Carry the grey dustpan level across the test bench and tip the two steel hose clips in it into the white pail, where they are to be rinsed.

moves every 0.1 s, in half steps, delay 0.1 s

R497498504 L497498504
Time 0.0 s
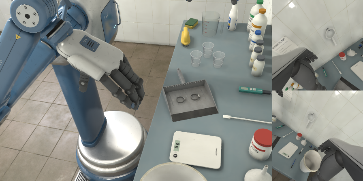C544 R470628383500600500596500470137t521485675i530648677m506649678r482650673l460647646e367648391 L561621493500600500404500528136t521516675i530351677m506351678r482350673l460353646e548587612

Rt510505502i500505498m500501500
Rt552537501i502521490m500513498r500506498l500501499
Rt582581481i505540476m500532493r498517494l496506496
Rt571616452i507548465m500549483r495541479l491514490
Rt515622433i506535472m501551472r494541476l485526478
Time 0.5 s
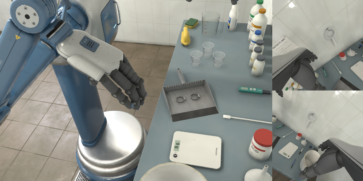C544 R470628383500600500596500470125t574519676i532665670m506664676r482657671l460646646e367648391 L560621493500600500404500528136t521516675i530351677m506351678r482350673l460353646e548587612

Rt475588447i503517484m501534475r495534475l487524478
Rt474542474i502508492m501513488r498513489l492514486
R497496504t487511494i500501498m500500499
Rt499500500i499478511m500482514r500493506l499499500
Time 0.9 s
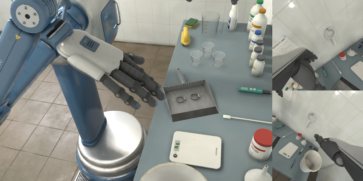C544 R470628383500600500596500470041t585644607i537697646m506714648r476702643l445669628e367648391 L560621493500600500404500528136t521516675i530351677m506351678r482350673l460353646e548587612

Rt503496503i496442515m500449522r502467518l501488507
Rt504494505i496427501m500425512r504436516l506461513
Rt506493505i498445489m500429495r504432503l509440503
Rm500458488r503450491l507448494
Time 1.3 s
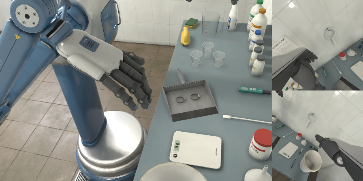C544 R470628383500600500596500470000t588640611i533629657m506647669r479651662l449641641e367648391 L560621493500600500404500528136t521516675i530351677m506351678r482350673l460353646e548587612

Rr502475492
Ri500498498m500495498r501489496
Rr500494497l501495496
R498494505 L497494504
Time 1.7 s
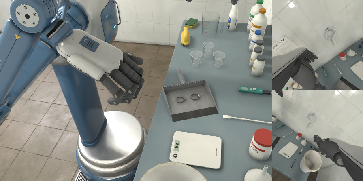C544 R470628383500600500596500470000t591636613i533614649m507620658r481613652l455601632e367648391 L560621493500600500404500528136t521516675i530351677m506351678r482350673l460353646e548587612

R498486505e502488499 L498486505e501492493
R497474504e500474500 L498474505e501478493
R497460504e500462500 L498462505e501464493
R497452504e504454498 L497452504e500458491
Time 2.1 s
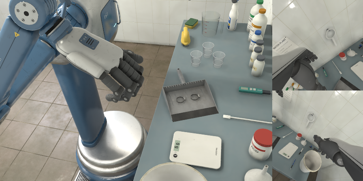C544 R470626383500600500596500470000t591636613i533614649m507619658r481611650l455597629e367646391 L561618493500600500404500528136t521516675i530351677m506351678r482350673l460353646e548585612

R498442505e507448496 L497442504e499454489
R497444504e505448497 L497444504e499454489
R499446503e505450497 L497446504e500456491
R499452503e504454498 L497452504e500458491
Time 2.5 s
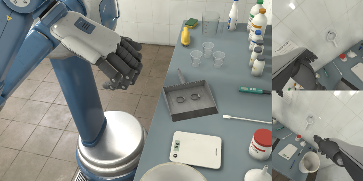C544 R470615383500600500596500471000t591636613i533614649m507619658r481611650l455597629e367636391 L560608493500600500404500528136t521516675i530351677m506351678r482350673l460353646e548575612

R497454504e502456499 L499456503e501460493
R497454504e500456500 L499456503e501460493
R498456505e500456500 L498456505e501460493
R498454505e502456499 L496454506e501460493
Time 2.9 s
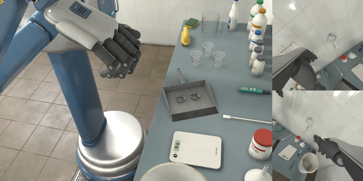C544 R470606383500600500596500470000t591636613i533614649m507619658r481611650l455597629e368627390 L561599493500600500404500528136t521516675i530351677m506351678r482350673l460353646e548566612

R497456504e500458500 L498458505e501460493
R497454504e500456500 L497456504e500460491
R497456504e502458499 L497456504e500460491
R498456505e502458499 L497454504e500462491
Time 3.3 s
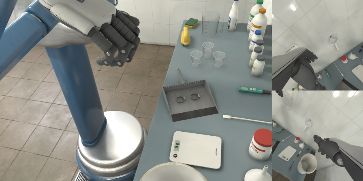C544 R470598383500600500596500470000t591636613i533614649m507619658r481611650l455597629e367618390 L561590493500600500404500528136t521516675i530351677m506351678r482350673l460353646e548558612

R498456505e502458499 L497456504e502462490
R498458505e500458500 L497458504e503462492
R497452504e502454499 L497456504e501458493
R497454504e502454499 L498454505e501458493
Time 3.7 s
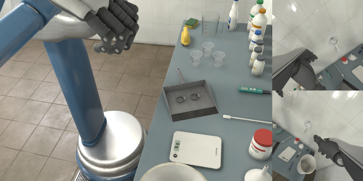C544 R470589383500600500596500470000t591636613i533614649m507619658r481611650l455597629e368610390 L560582493500600500404500528136t521516675i530351677m506351678r482350673l460353646e548549612

R497458504e498456501 L498458505e503460492
R497468504e495464503 L498470505e504466494
R497482504e496476502 L497484504
hold
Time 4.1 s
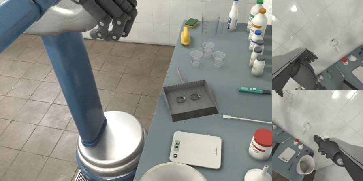C544 R470581383500600500596500470000t591636613i533614649m507619658r481611650l455597629e367601391 L561574493500600500404500528136t521516675i530351677m506351678r482350673l460353646e548540612

hold
hold
R498494505
hold
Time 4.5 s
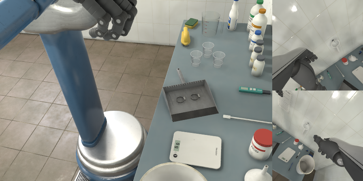C544 R470581383500600500596500470000t591636613i533614649m507619658r481611650l455597629e366601391 L561574493500600500404500528136t521516675i530351677m506351678r482350673l460353646e548540612

hold
hold
Re510506497
hold
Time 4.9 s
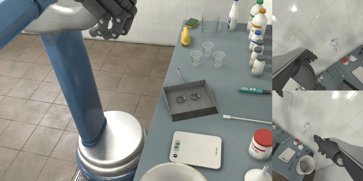C544 R470581383500600500596500470000t591636613i533614649m507619658r481611650l455597629e367601391 L560573493500600500404500528136t521516675i530351677m506351678r482350673l460353646e548539612

Re513508496
hold
Re512506496
hold
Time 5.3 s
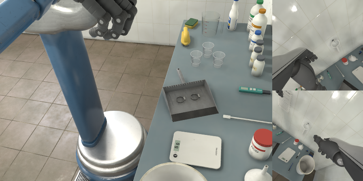C544 R470581383500600500596500471000t591636613i533614649m507619658r481611650l455597629e368602390 L561574493500600500404500528136t521516675i530351677m506351678r482350673l460353646e548540612

Re512508496
hold
R497496504e512508496
Re512506496
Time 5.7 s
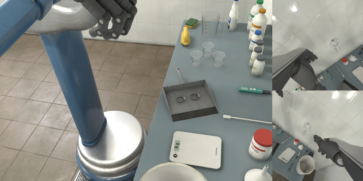C544 R470581383500600500596500471000t591636613i533614649m507619658r481611650l455597629e370604390 L561574493500600500404500528136t521516675i530351677m506351678r482350673l460353646e548540612

hold
Re512508496
hold
Re512508496
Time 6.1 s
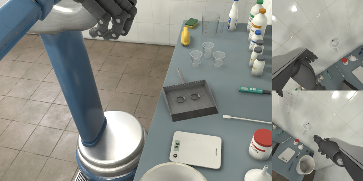C544 R470581383500600500596500471000t591636613i533614649m507619658r481611650l455597629e372605389 L561573493500600500404500528136t521516675i530351677m506351678r482350673l460353646e548540612

hold
Re516506496
R497496504
Re514508497
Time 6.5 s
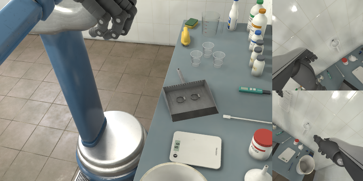C544 R470581383500600500596500471000t591636613i533614649m507619658r481611650l455597629e375607388 L560573493500600500404500528136t521516675i530351677m506351678r482350673l460353646e548539612

hold
Re510508497
Re516508496
R498498505
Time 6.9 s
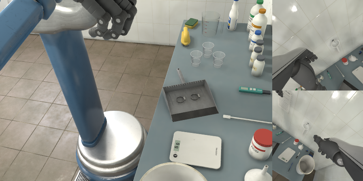C544 R470581383500600500596500471000t591636613i533614649m507619658r481611650l455597629e378609388 L561573493500600500404500528136t521516675i530351677m506351678r482350673l460353646e548540612

R506508513499500498500
R516522523499498498500
R532540538500496496500
R547554548501496493500
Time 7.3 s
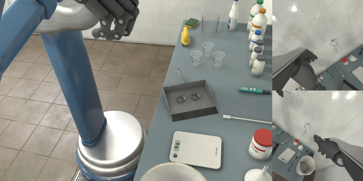C544 R473584385501600500596499471000t591636613i533614649m507619658r481611650l455597629e378612388 L560573493500600500404500528136t521516675i530351677m506351678r482350673l460353646e548539612

R556566557502494490500
R560572562504494489500
R563576563504494489500
R563576563504494489500
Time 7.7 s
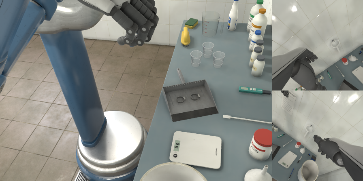C544 R483596395506600501597494475000t591636613i533614649m507619658r481611650l455597629e378619389 L561573493500600500404500528136t521516675i530351677m506351678r482350673l460353646e548539612

R561576563503494487500
R559576564503494487500e504544512
R557576565503494487500e504544512
R558576567503494487500
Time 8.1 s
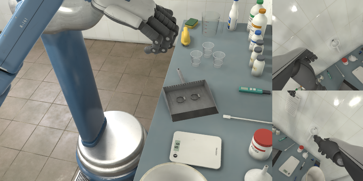C544 R498614408512599502597488479000t591636613i533614649m506619658r481611650l455597629e378627392 L560573493500600500404500528136t521516675i530351677m506351678r482350673l460353646e548539612

R556576568503494487500
R555576569503494487500
R551576571503494487500
R549578571503494487500
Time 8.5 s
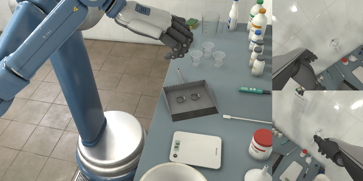C544 R509628420518598504597483483000t591636613i533614649m506619658r481611650l455597629e378630392 L561573493500600500404500528136t521516675i530351677m506351678r482350673l460353646e548539612

R546578573502494486500
R544576574502494486500
R543576577502494486500
R541576578503494487500e529534504
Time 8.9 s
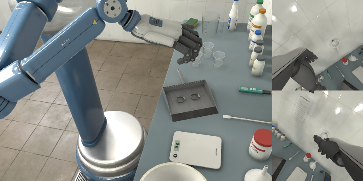C544 R519644434524597506596477487000t591636613i533614649m507619658r481611650l455597629e379631392 L561573493500600500404500528136t521516675i530351677m506351678r482350673l460353646e548539612

R539578579504494487500e535568516
R538578580504494487500e539600532
R534578581503492487500e536616545
R531578585503492487500e532620555
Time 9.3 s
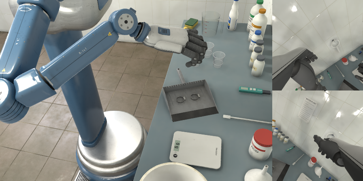C544 R529662452531595509595470491000t591636613i533614649m507619658r481611650l455597629e388647397 L561573493500600500404500528136t521516675i530351677m506351678r482350673l460353646e548539612

R529578584503494487500
R527580585501494488500
R523580587502494490500
R522580588502494490500
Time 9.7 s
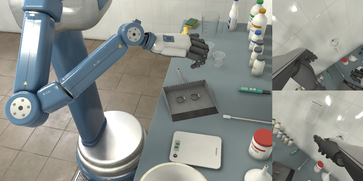C544 R536678469537592511593463496000t591636613i533614649m507619658r481611650l455597629e393669410 L561573493500600500404500528136t521516675i530351677m506351678r482350673l460353646e548539612

R519578587502494490500
R517578588504494489500
R514578589504494489500
R511580589502494490500
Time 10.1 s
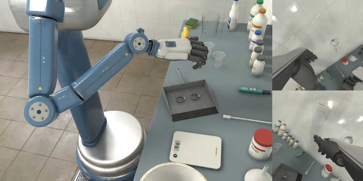C544 R540692484542590514591458499000t591636613i533614649m507619658r481611650l455597629e394682422 L561573493500600500404500528136t521516675i530351677m506351678r482350673l460353646e548539611

R509578589501494488500
R509578589502494490500
R508578592502494490500
R510578591502496490500
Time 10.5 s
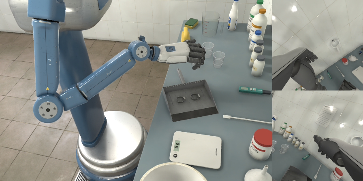C544 R543709504547586517587451503000t591636613i533614649m506619658r481611650l455597629e391697444 L560573493500600500404500528136t521516675i530351677m506351678r482350673l460353646e548539611

R507580590502496490500
R507580590502494490500
R507580590502494490500
R507580590502494490500
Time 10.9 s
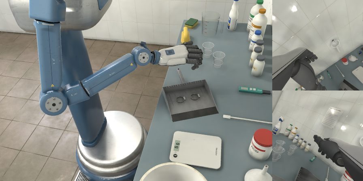C544 R545725523552583520584446506000t591636613i533614649m507619658r481611650l455597629e388705462 L561573493500600500404500528136t521516675i530351677m506351678r482350673l460353646e548539611

R507580590503494492500
R506580589503494492500
R508574583502496490500
R507568577500496491500e508514574
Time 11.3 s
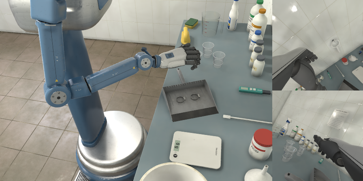C544 R547738539556580523581441508000t591636613i533614649m507619658r481611650l455597629e388708476 L561573493500600500404500528136t521516675i530351677m506351678r482350673l460353646e548539611

R504552561502496495500
R502536539
R499520521502498499500
hold
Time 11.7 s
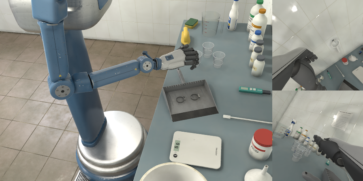C544 R549750552558577525578438510000t591636613i533614649m506619658r481611650l455597629e389711490 L561573494500600500404500528136t521516675i530351677m506351678r482350673l460353646e548539611

hold
hold
hold
hold
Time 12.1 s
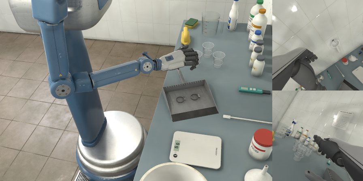C544 R549750553558577526577438510000t591636613i533614649m506619658r481611650l455597629e389711489 L561573493500600500404500528136t521516675i530351677m506351678r482350673l460353646e548539611

R498498501
R498496501
hold
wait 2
R497510513
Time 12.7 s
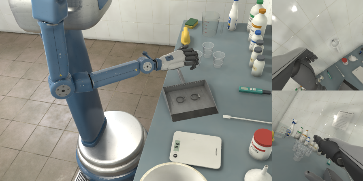C544 R549750553558577526578438510000t591636613i533614649m507619658r481611650l455597629e389711489 L561573493500600500404500528136t521516675i530351677m506351678r482350673l460353646e548539611

R497524526
R497542539
R498554546
R497568539
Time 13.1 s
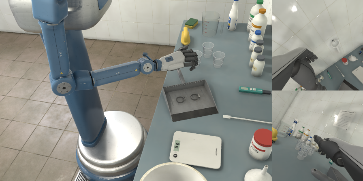C544 R549758559558577526577438511000t591636613i533614649m506619658r481611650l455597629e389711499 L561573493500600500404500528136t521516675i530351677m506351678r482350673l460353646e548539611

R498570523
R497564508
R498552501
R497542499
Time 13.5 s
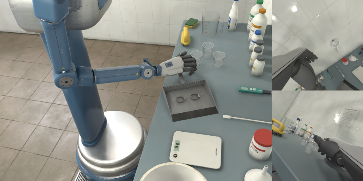C544 R549770562558577526577438511000t591636613i533614649m506619658r481611650l455597629e390711507 L561573494500600500404500528136t521516675i530351677m506351678r482350673l460353646e548539611

R499530498
R497514499
R498502501
hold
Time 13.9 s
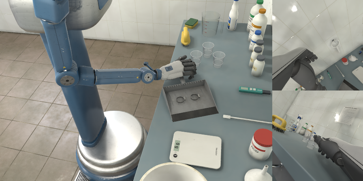C544 R549775562559577526577437510000t591636613i533614649m506619658r481611650l455597629e392711510 L561573493500600500404500528136t521516675i530351677m506351678r482350673l460353646e548539611

hold
Ri500504503m500501500
Rt498503498i501525511m500514507r500505503l500501501
Rt493507496i502553511m500545513r499529512l498513508
Rt494508494i504571495m500575501r497562509l495538512
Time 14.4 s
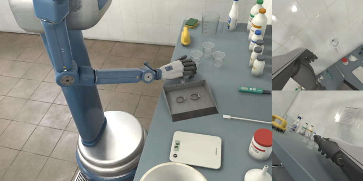C544 R549775562558577526578438510000t590638612i534630658m506628663r481614652l455598630e392711510 L561573493500600500404500528136t521516675i530351677m506351678r482350673l460353646e548539611

Rt492507496i503555485m500573485r495579490l491560501
Rt492505498i502531481m500546479r496561477l491560484
Rt494504498i501513488m500519486r498529481l495533485
Rt498501499i500496503m500504496r499508492
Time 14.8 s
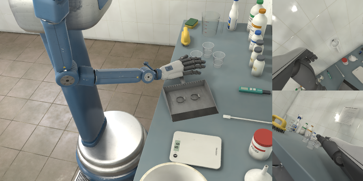C544 R549775562558577526577438510037t580647607i537699642m506711651r476702642l444669626e392711510 L561573494500600500404500528136t521516675i530351677m506351678r482350673l460353646e548539611

Rt503492508i498446526m500465522r500488511l500497502
Rt501477522i494379507m500386520r504423531l503471518
Rt487463531i492373447m501352464r509362496l515409512
Rt466456530i494421423m502389423r510371436l523389466
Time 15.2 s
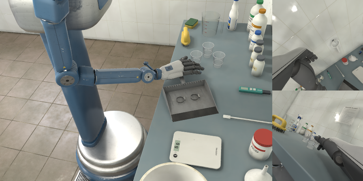C544 R549774563559576526577437510000t583623628i532579648m507608671r482622671l450632646e392711510 L561573494500600500404500528136t521516675i530351677m506351678r482350673l460353646e548539611

Rt467472517m501447427r504430417l519419438
R490518498501500502500t478482508i500500482r500483438l511474442
Rt483482503i498498493m500500490r501500484l503501476
Rt486484503i497499494m500501492r501500494l501502490
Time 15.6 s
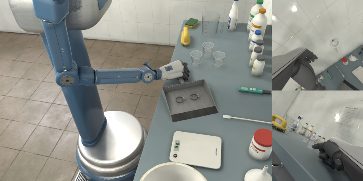C544 R549776562559577526577437511000t566609645i531562596m508556598r485553586l468552583e392711510 L561573493500600500404500528136t521516675i530351677m506351678r482350673l460353646e548540611

Rt490485493i497500496r501501497l501502494
R498494501497500499500t494483498i499502497
R499492498495500498500t498493500i499501499r500502497l501502494
R499492498493500499500t499494502l500502494
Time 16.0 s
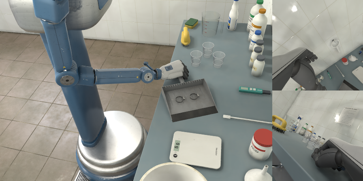C544 R549775562559577525577437511000t551596642i527561590m508557591r486553583l469552579e391711510 L561573493500600500404500528136t521516675i530351677m506351678r482350673l460353646e548539611

R499492498493500499500t499495503
R499488498490500498500t498496503l499503495
R498488496490500498500t497497502l499503495
R498480496487500497500t497499502r499501500
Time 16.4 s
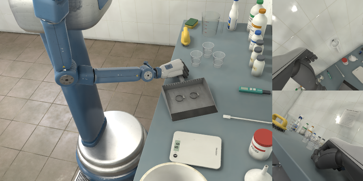C544 R549773562560577521576437515000t549590645i527561590m508557591r486554582l470552578e390711511 L561573493500600500404500528136t521516675i530351677m506351678r482350673l460353646e548540611

R498466496485500496500t500501500l499504495
R500456496485500496500t501502499l499504495
R500458496485500496500
R499468498r500500501l499505495
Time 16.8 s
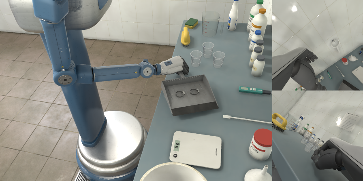C544 R549767560562577516575436519000t549591645i527561590m508557591r486554582l470552578e389711511 L561573494500600500404500528136t521516675i530351677m506351678r482350673l460353646e548539611

R498482501493500499500t500501500
R499494498l498505495
Rt500501500l498505494
hold
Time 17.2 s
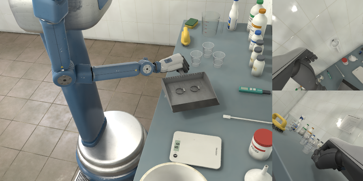C544 R550764560562577514574436520000t549592645i527561590m508557591r486554583l469552578e388711510 L561573493500600500404500528136t521516675i530351677m506351678r482350673l460353646e548539611

Rl498506494
hold
R498488496
R498474487497500499500
R500452473498502496500l498507494
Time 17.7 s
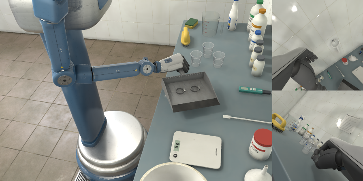C544 R550763560562577514574436520000t549592645i527561590m508557591r486554583l469552578e388711510 L561573494500600500404500528136t521516675i530351677m506351678r482350673l460353646e548539611

R500432460498504496500
R503412452500506496500
R504404445499506494500
R504402437499506494500e501498435
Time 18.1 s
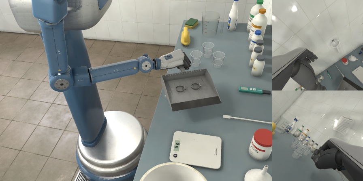C544 R551749551565575514573434516000t549592645i527561590m508557591r486554583l469553578e386711502 L561573493500600500404500528136t521516675i530351677m506351678r482350673l460353646e548539611

R503406431497506495500e505498430
R503412422498508496500e503496431
R501422417498510496500e502494436
R501430408496510497500e502492436
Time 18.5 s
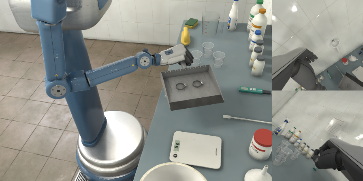C544 R552729534568572511572431511000t549592645i527561590m508557591r486554583l469553578e384709486 L561573493500600500404500528136t521516675i530351677m506351678r482350673l460353646e548539611

R500440402495510498500e500490437
R500446397496510500500e502488436
R499450395496512500500e502486436
R499452395496512500500e502484436
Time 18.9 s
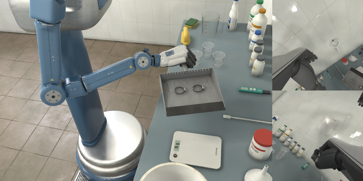C544 R552718512569572507572431506000t549592645i527561590m508557591r486554583l469553578e383706472 L561573493500600500404500528136t521516675i530351677m506351678r482350673l460353646e548539611

R497456396496512500500e501482439
R496462394494512501500e498480443
R494470395494512501500e495480446
R492478394494512501500e491480451
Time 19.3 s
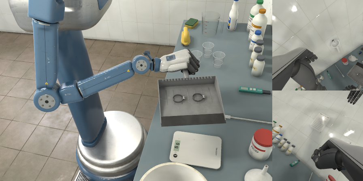C544 R552711493569572502572431501000t549592645i527561590m508557591r486554583l469553578e382703463 L561573493500600500404500528136t521516675i530351677m506351678r482350673l460353646e548539611

R488486396496512500500e487480455
R486494397496512500500e485480461
R485500398494512501500e484480468
R485502398494512501500e486480471
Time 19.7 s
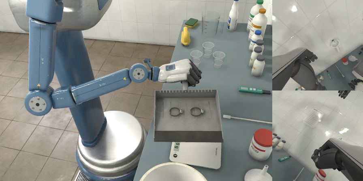C544 R549710468570572497572430495000t549592645i527561590m508557591r486554583l469553578e376697452 L561573493500600500404500528136t521516675i530351677m506351678r482350673l460353646e548539611

R485502398494512501500e486480471
R486504400494512501500e488482472
R486502404494512501500e491484473
R486502418495512503500
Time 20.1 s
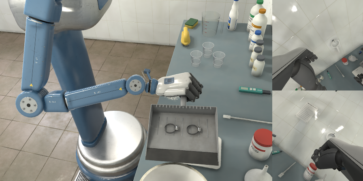C544 R547711449569572492571430491000t549592645i527561590m508557591r486554583l469553578e373694447 L561573493500600500404500528136t521516675i530351677m506351678r482350673l460353646e548539611

R488500441
R492498466495506503500
R496498487
R498496501
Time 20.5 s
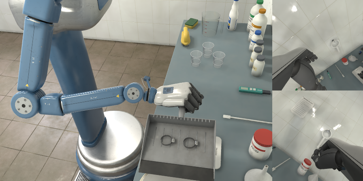C544 R545712437569572489571430487000t549592645i527561590m508557591r486554583l469553578e371691444 L561573493500600500404500528136t521516675i530351677m506351678r482350673l460353646e548540612

hold
hold
hold
Rl499506494
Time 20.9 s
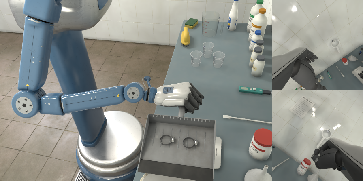C544 R545712437569572488571430487000t549592645i527561590m508557591r486554583l469553578e371692445 L561573493500600500404500528136t521516675i530351677m506351678r482350673l460353646e548540612

R497488504500500500500
R497472504506500499500
R497446504512498496500
R497424499520498495500
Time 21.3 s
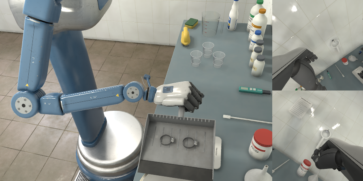C544 R545707437570571492569430483000t549592645i527561590m508557591r486554583l469553578e370690443 L561573493500600500404500528136t521516675i530351677m506351678r482350673l460353646e548540611

R497412495524498495500
R496412491524500495500
R495418489521500494500l498506495
R495432489520500495500
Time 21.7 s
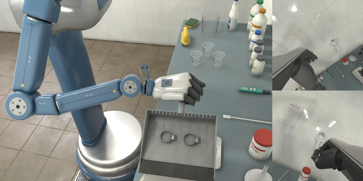C544 R545692436573568505566431471000t549592645i527561590m508557591r486554583l469553578e370686436 L561573493500600500404500528136t521516675i530351677m506351678r482350673l460353646e548540612

R494438487516500496500
R496440487514500497500e506468459
R495442485514500497500l498506494
R493444481516500496500
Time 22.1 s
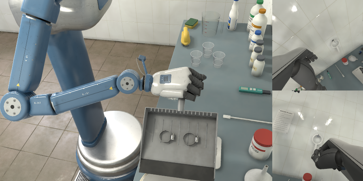C544 R544679433576564515564433461000t549592645i527561590m508557591r486554583l469553578e369681430 L561573493500600500404500528136t521516675i530351677m506351678r482350673l460353646e548540612

R491448482514500497500
R494452483513500498500
R495464489506500499500
hold
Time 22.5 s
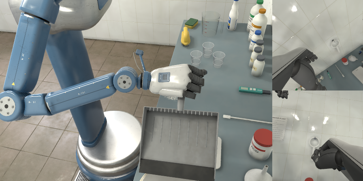C544 R543670429577559523562437453000t549592645i527561590m508557591r486554583l469553578e369676425 L560573493500600500404500528136t521516675i530351677m506351678r482350673l460353646e548539612

R497494504498500501500
hold
hold
hold
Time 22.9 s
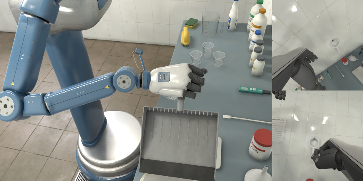C544 R543669429578558523562437452000t549592645i527561590m508557591r486554583l469553578e368675424 L561573493500600500404500528136t521516675i530351677m506351678r482350673l460353646e548539612

hold
hold
hold
R501502520495500503500
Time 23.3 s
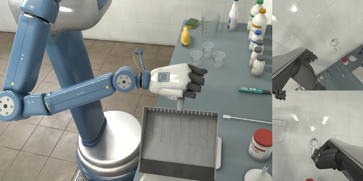C544 R543669429578558523561437452000t549592645i527561590m508557591r486554583l469553578e368675424 L561573493500600500404500528136t521516675i530351677m506351678r482350673l460353646e548539612

R504508538490498503500
R507520563487496504500
R510528582483494506500l498506494
R512536599480492505500
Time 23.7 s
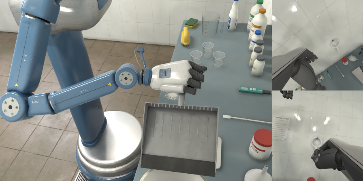C544 R545672437576561521563436457000t549592645i527561590m508557591r486554583l469553578e370678427 L561573493500600500404500528136t521516675i530351677m506351678r482350673l460353646e548539612

R514540607478492505500
R513544610478490505500l498505493e535538534
R512546608479490506500e536534531
R511548606479490506500e534532532
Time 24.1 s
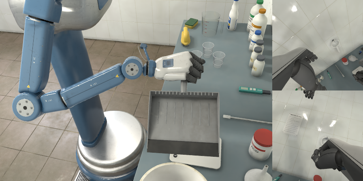C544 R548681458574565517567432469000t549592645i527561590m508557591r486554583l468553577e376688437 L561573493500600500404500528136t521516675i530351677m506351678r482350673l460353646e548539612

R511550606478490505500l499506494
R508550606478490505500
R506554606479490504500
R505556603481490503500
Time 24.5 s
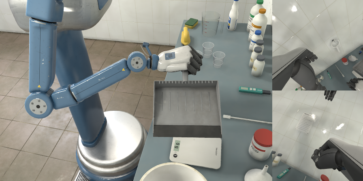C544 R550692479571569512570431483000t549592645i527561590m508557591r486554583l469553577e381696448 L561573493500600500404500528136t521516675i530351677m506351678r482350673l460353646e548539611

R504560601484488504500
R501560600486488503500
R498562599487490502500e514522546
R496564598489490501500e511520553
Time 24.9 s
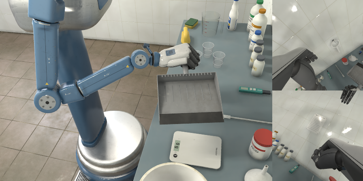C544 R552706502570571509571430496000t549592645i527561590m508557591r486554583l469553577e383704464 L561573493500600500404500528136t521516675i530351677m506351678r482350673l460353646e548539611

R495564597489490501500
R495566597490490503500
R495566597492490502500
R496568594491490500500l499506495
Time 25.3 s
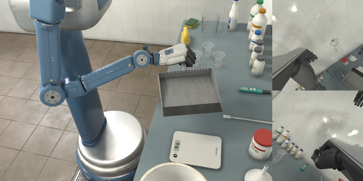C544 R551718519569571510572430503000t549592645i527561590m508557591r486554583l469553577e383707475 L560573493500600500404500528136t521516675i530351677m506351678r482350673l460353646e548539611

R497570591491490500500
R494576586494490501500
R492580582496490502500
R491584576499492503500l498506494
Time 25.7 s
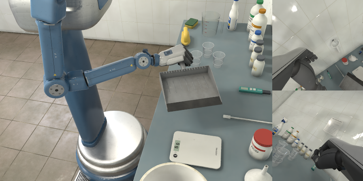C544 R551734538569571512571430510000t549592645i527561590m508557591r486554583l469553578e383709490 L561573493500600500404500528136t521516675i530351677m506351678r482350673l460353646e548539611

R493586571501492502500
R491590567501492502500
R491592563501494502500
R491590549501496502500
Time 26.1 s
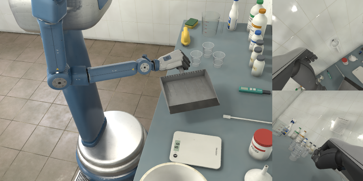C544 R550752553568571517570430513000t549592645i527561590m508557591r486554583l469553578e383710505 L561573493500600500404500528136t521516675i530351677m506351678r482350673l460353646e548539611

R493584535501496502500
R495574516
R497560504e525502514
R499544498e520504504
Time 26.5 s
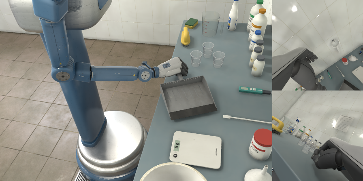C544 R549769559567571520570430513000t549592645i527561590m508557591r486554583l469553578e386709517 L561573494500600500404500528136t521516675i530351677m506351678r482350673l460353646e548539611

R497528499e517504498
R497512499
hold
R496504500 L496498502
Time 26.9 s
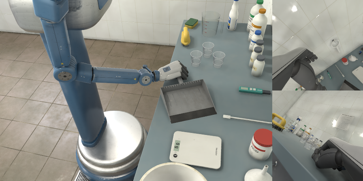C544 R549773559567571520570430513000t549595643i527562590m508557591r486554583l469553578e389710518 L561573493500600500404500528136t521516675i530351677m506351678r482350673l460353646e548539611

Rt499497502
Rt500498502i500499500l500501500
Rt507501502i500497518m500501505r500499502
Rt525518493i504520562m499505546r500496526l501498505
Rt533533481i508588576m499561586r496531576l496508543
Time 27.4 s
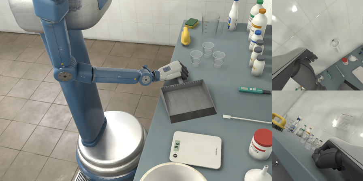C544 R549774559567572520571430513000t553596644i527558600m508557594r486553585l469552580e389710517 L561573494500600500404500528136t521516675i530351677m506351678r482350673l460353646e548540611

Rt524544467i514637533m499644559r490609579l482556569
Rt503538467i506615492m499653510r489654524l479611544
Rt498521477i501554474l479612499
Rt495509490i498515487m500518488r500538481l487561479
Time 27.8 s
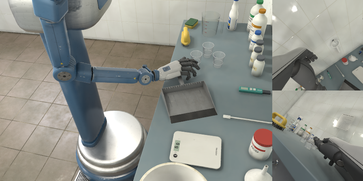C544 R548774559567572519571431514025t585639613i539684655m507685671r477652672l458606650e389710518 L560573494500600500404500528136t521516675i530351677m506351678r482350673l460353646e548539611

Rt500501500i498496502m500494504r501502497
Rt504496504i498463515m500469517r501487509l499500499
Rt506493506i497435511m500441513r503458514l503479510
Rt508492506i497439499m501431500r504431508l507451511
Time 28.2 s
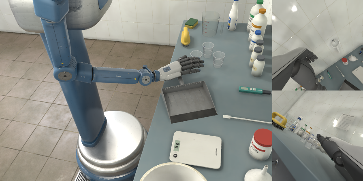C544 R549774559567572519571431514015t582645607i535672657m506690665r476690652l445666629e389710518 L561573494500600500404500528136t521516675i530351677m506351678r482350673l460353646e548539611

Rt507493504i498458490m501445489r504436495l508442502
R500498500t506495502i499480493m500471489r502462490l506457491
Rt503497502i500490497l503478491
Rr500493497l501491495
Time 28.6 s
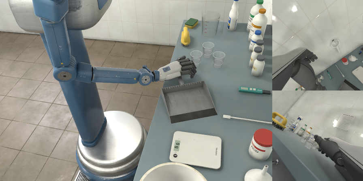C544 R549774559567572519571431514000t590638612i533618650m507624658r481618653l454606634e389710518 L561573494500600500404500528136t521516675i530351677m506351678r482350673l460353646e548539611

R498496501
R497482499
R498462501
R498436501
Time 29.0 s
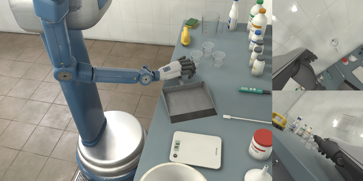C544 R549772559567572519571431514000t591636614i533614649m507620658r481611650l455598629e388710517 L561573494500600500404500528136t521516675i530351677m506351678r482350673l460353646e548539611

R496418500
R492406497
R486402494
R469404487
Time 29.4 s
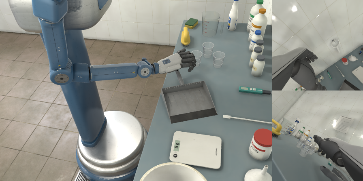C544 R548756559567572519571431514000t591636614i533614649m507620658r481611650l455598629e383709510 L561573494500600500404500528136t521516675i530351677m506351678r482350673l460353646e548539611

R451408478
R440418474
R439428472
R449448479
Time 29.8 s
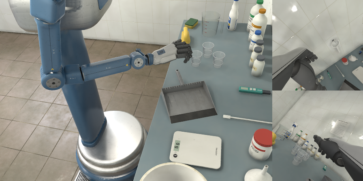C544 R539738554567572519571431514000t591636614i533614649m507620658r481611650l455598629e372707500 L561573493500600500404500528136t521516675i530351677m506351678r482350673l460353646e548539611

R463464485
R483484493
R495494498
hold
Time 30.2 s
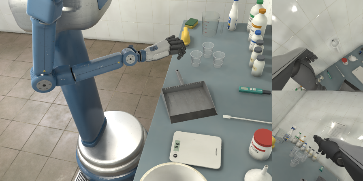C544 R532732551567572519571431514000t591636614i533614649m507620658r481611650l455598629e367705497 L560573493500600500404500528136t521516675i530351677m506351678r482350673l460353646e548540611

hold
hold
hold
hold
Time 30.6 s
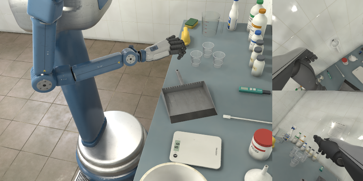C544 R533732551567572519571431514000t591636614i533614649m507620658r481611650l455598629e367705497 L561573493500600500404500528136t521516675i530351677m506351678r482350673l460353646e548540611

hold
hold
hold
hold
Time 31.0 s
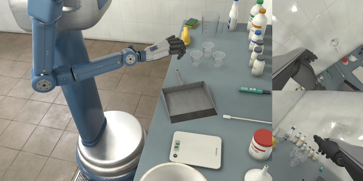C544 R533732551567572519571431514000t591636614i533614649m507620658r481611650l455598629e367705497 L561573493500600500404500528136t521516675i530351677m506351678r482350673l460353646e548539611

hold
hold
hold
hold
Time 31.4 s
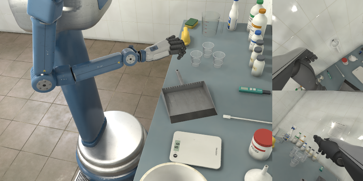C544 R533732551567572519571431514000t591636614i533614649m507620658r481611650l455598629e367705497 L561573493500600500404500528136t521516675i530351677m506351678r482350673l460353646e548540611

done
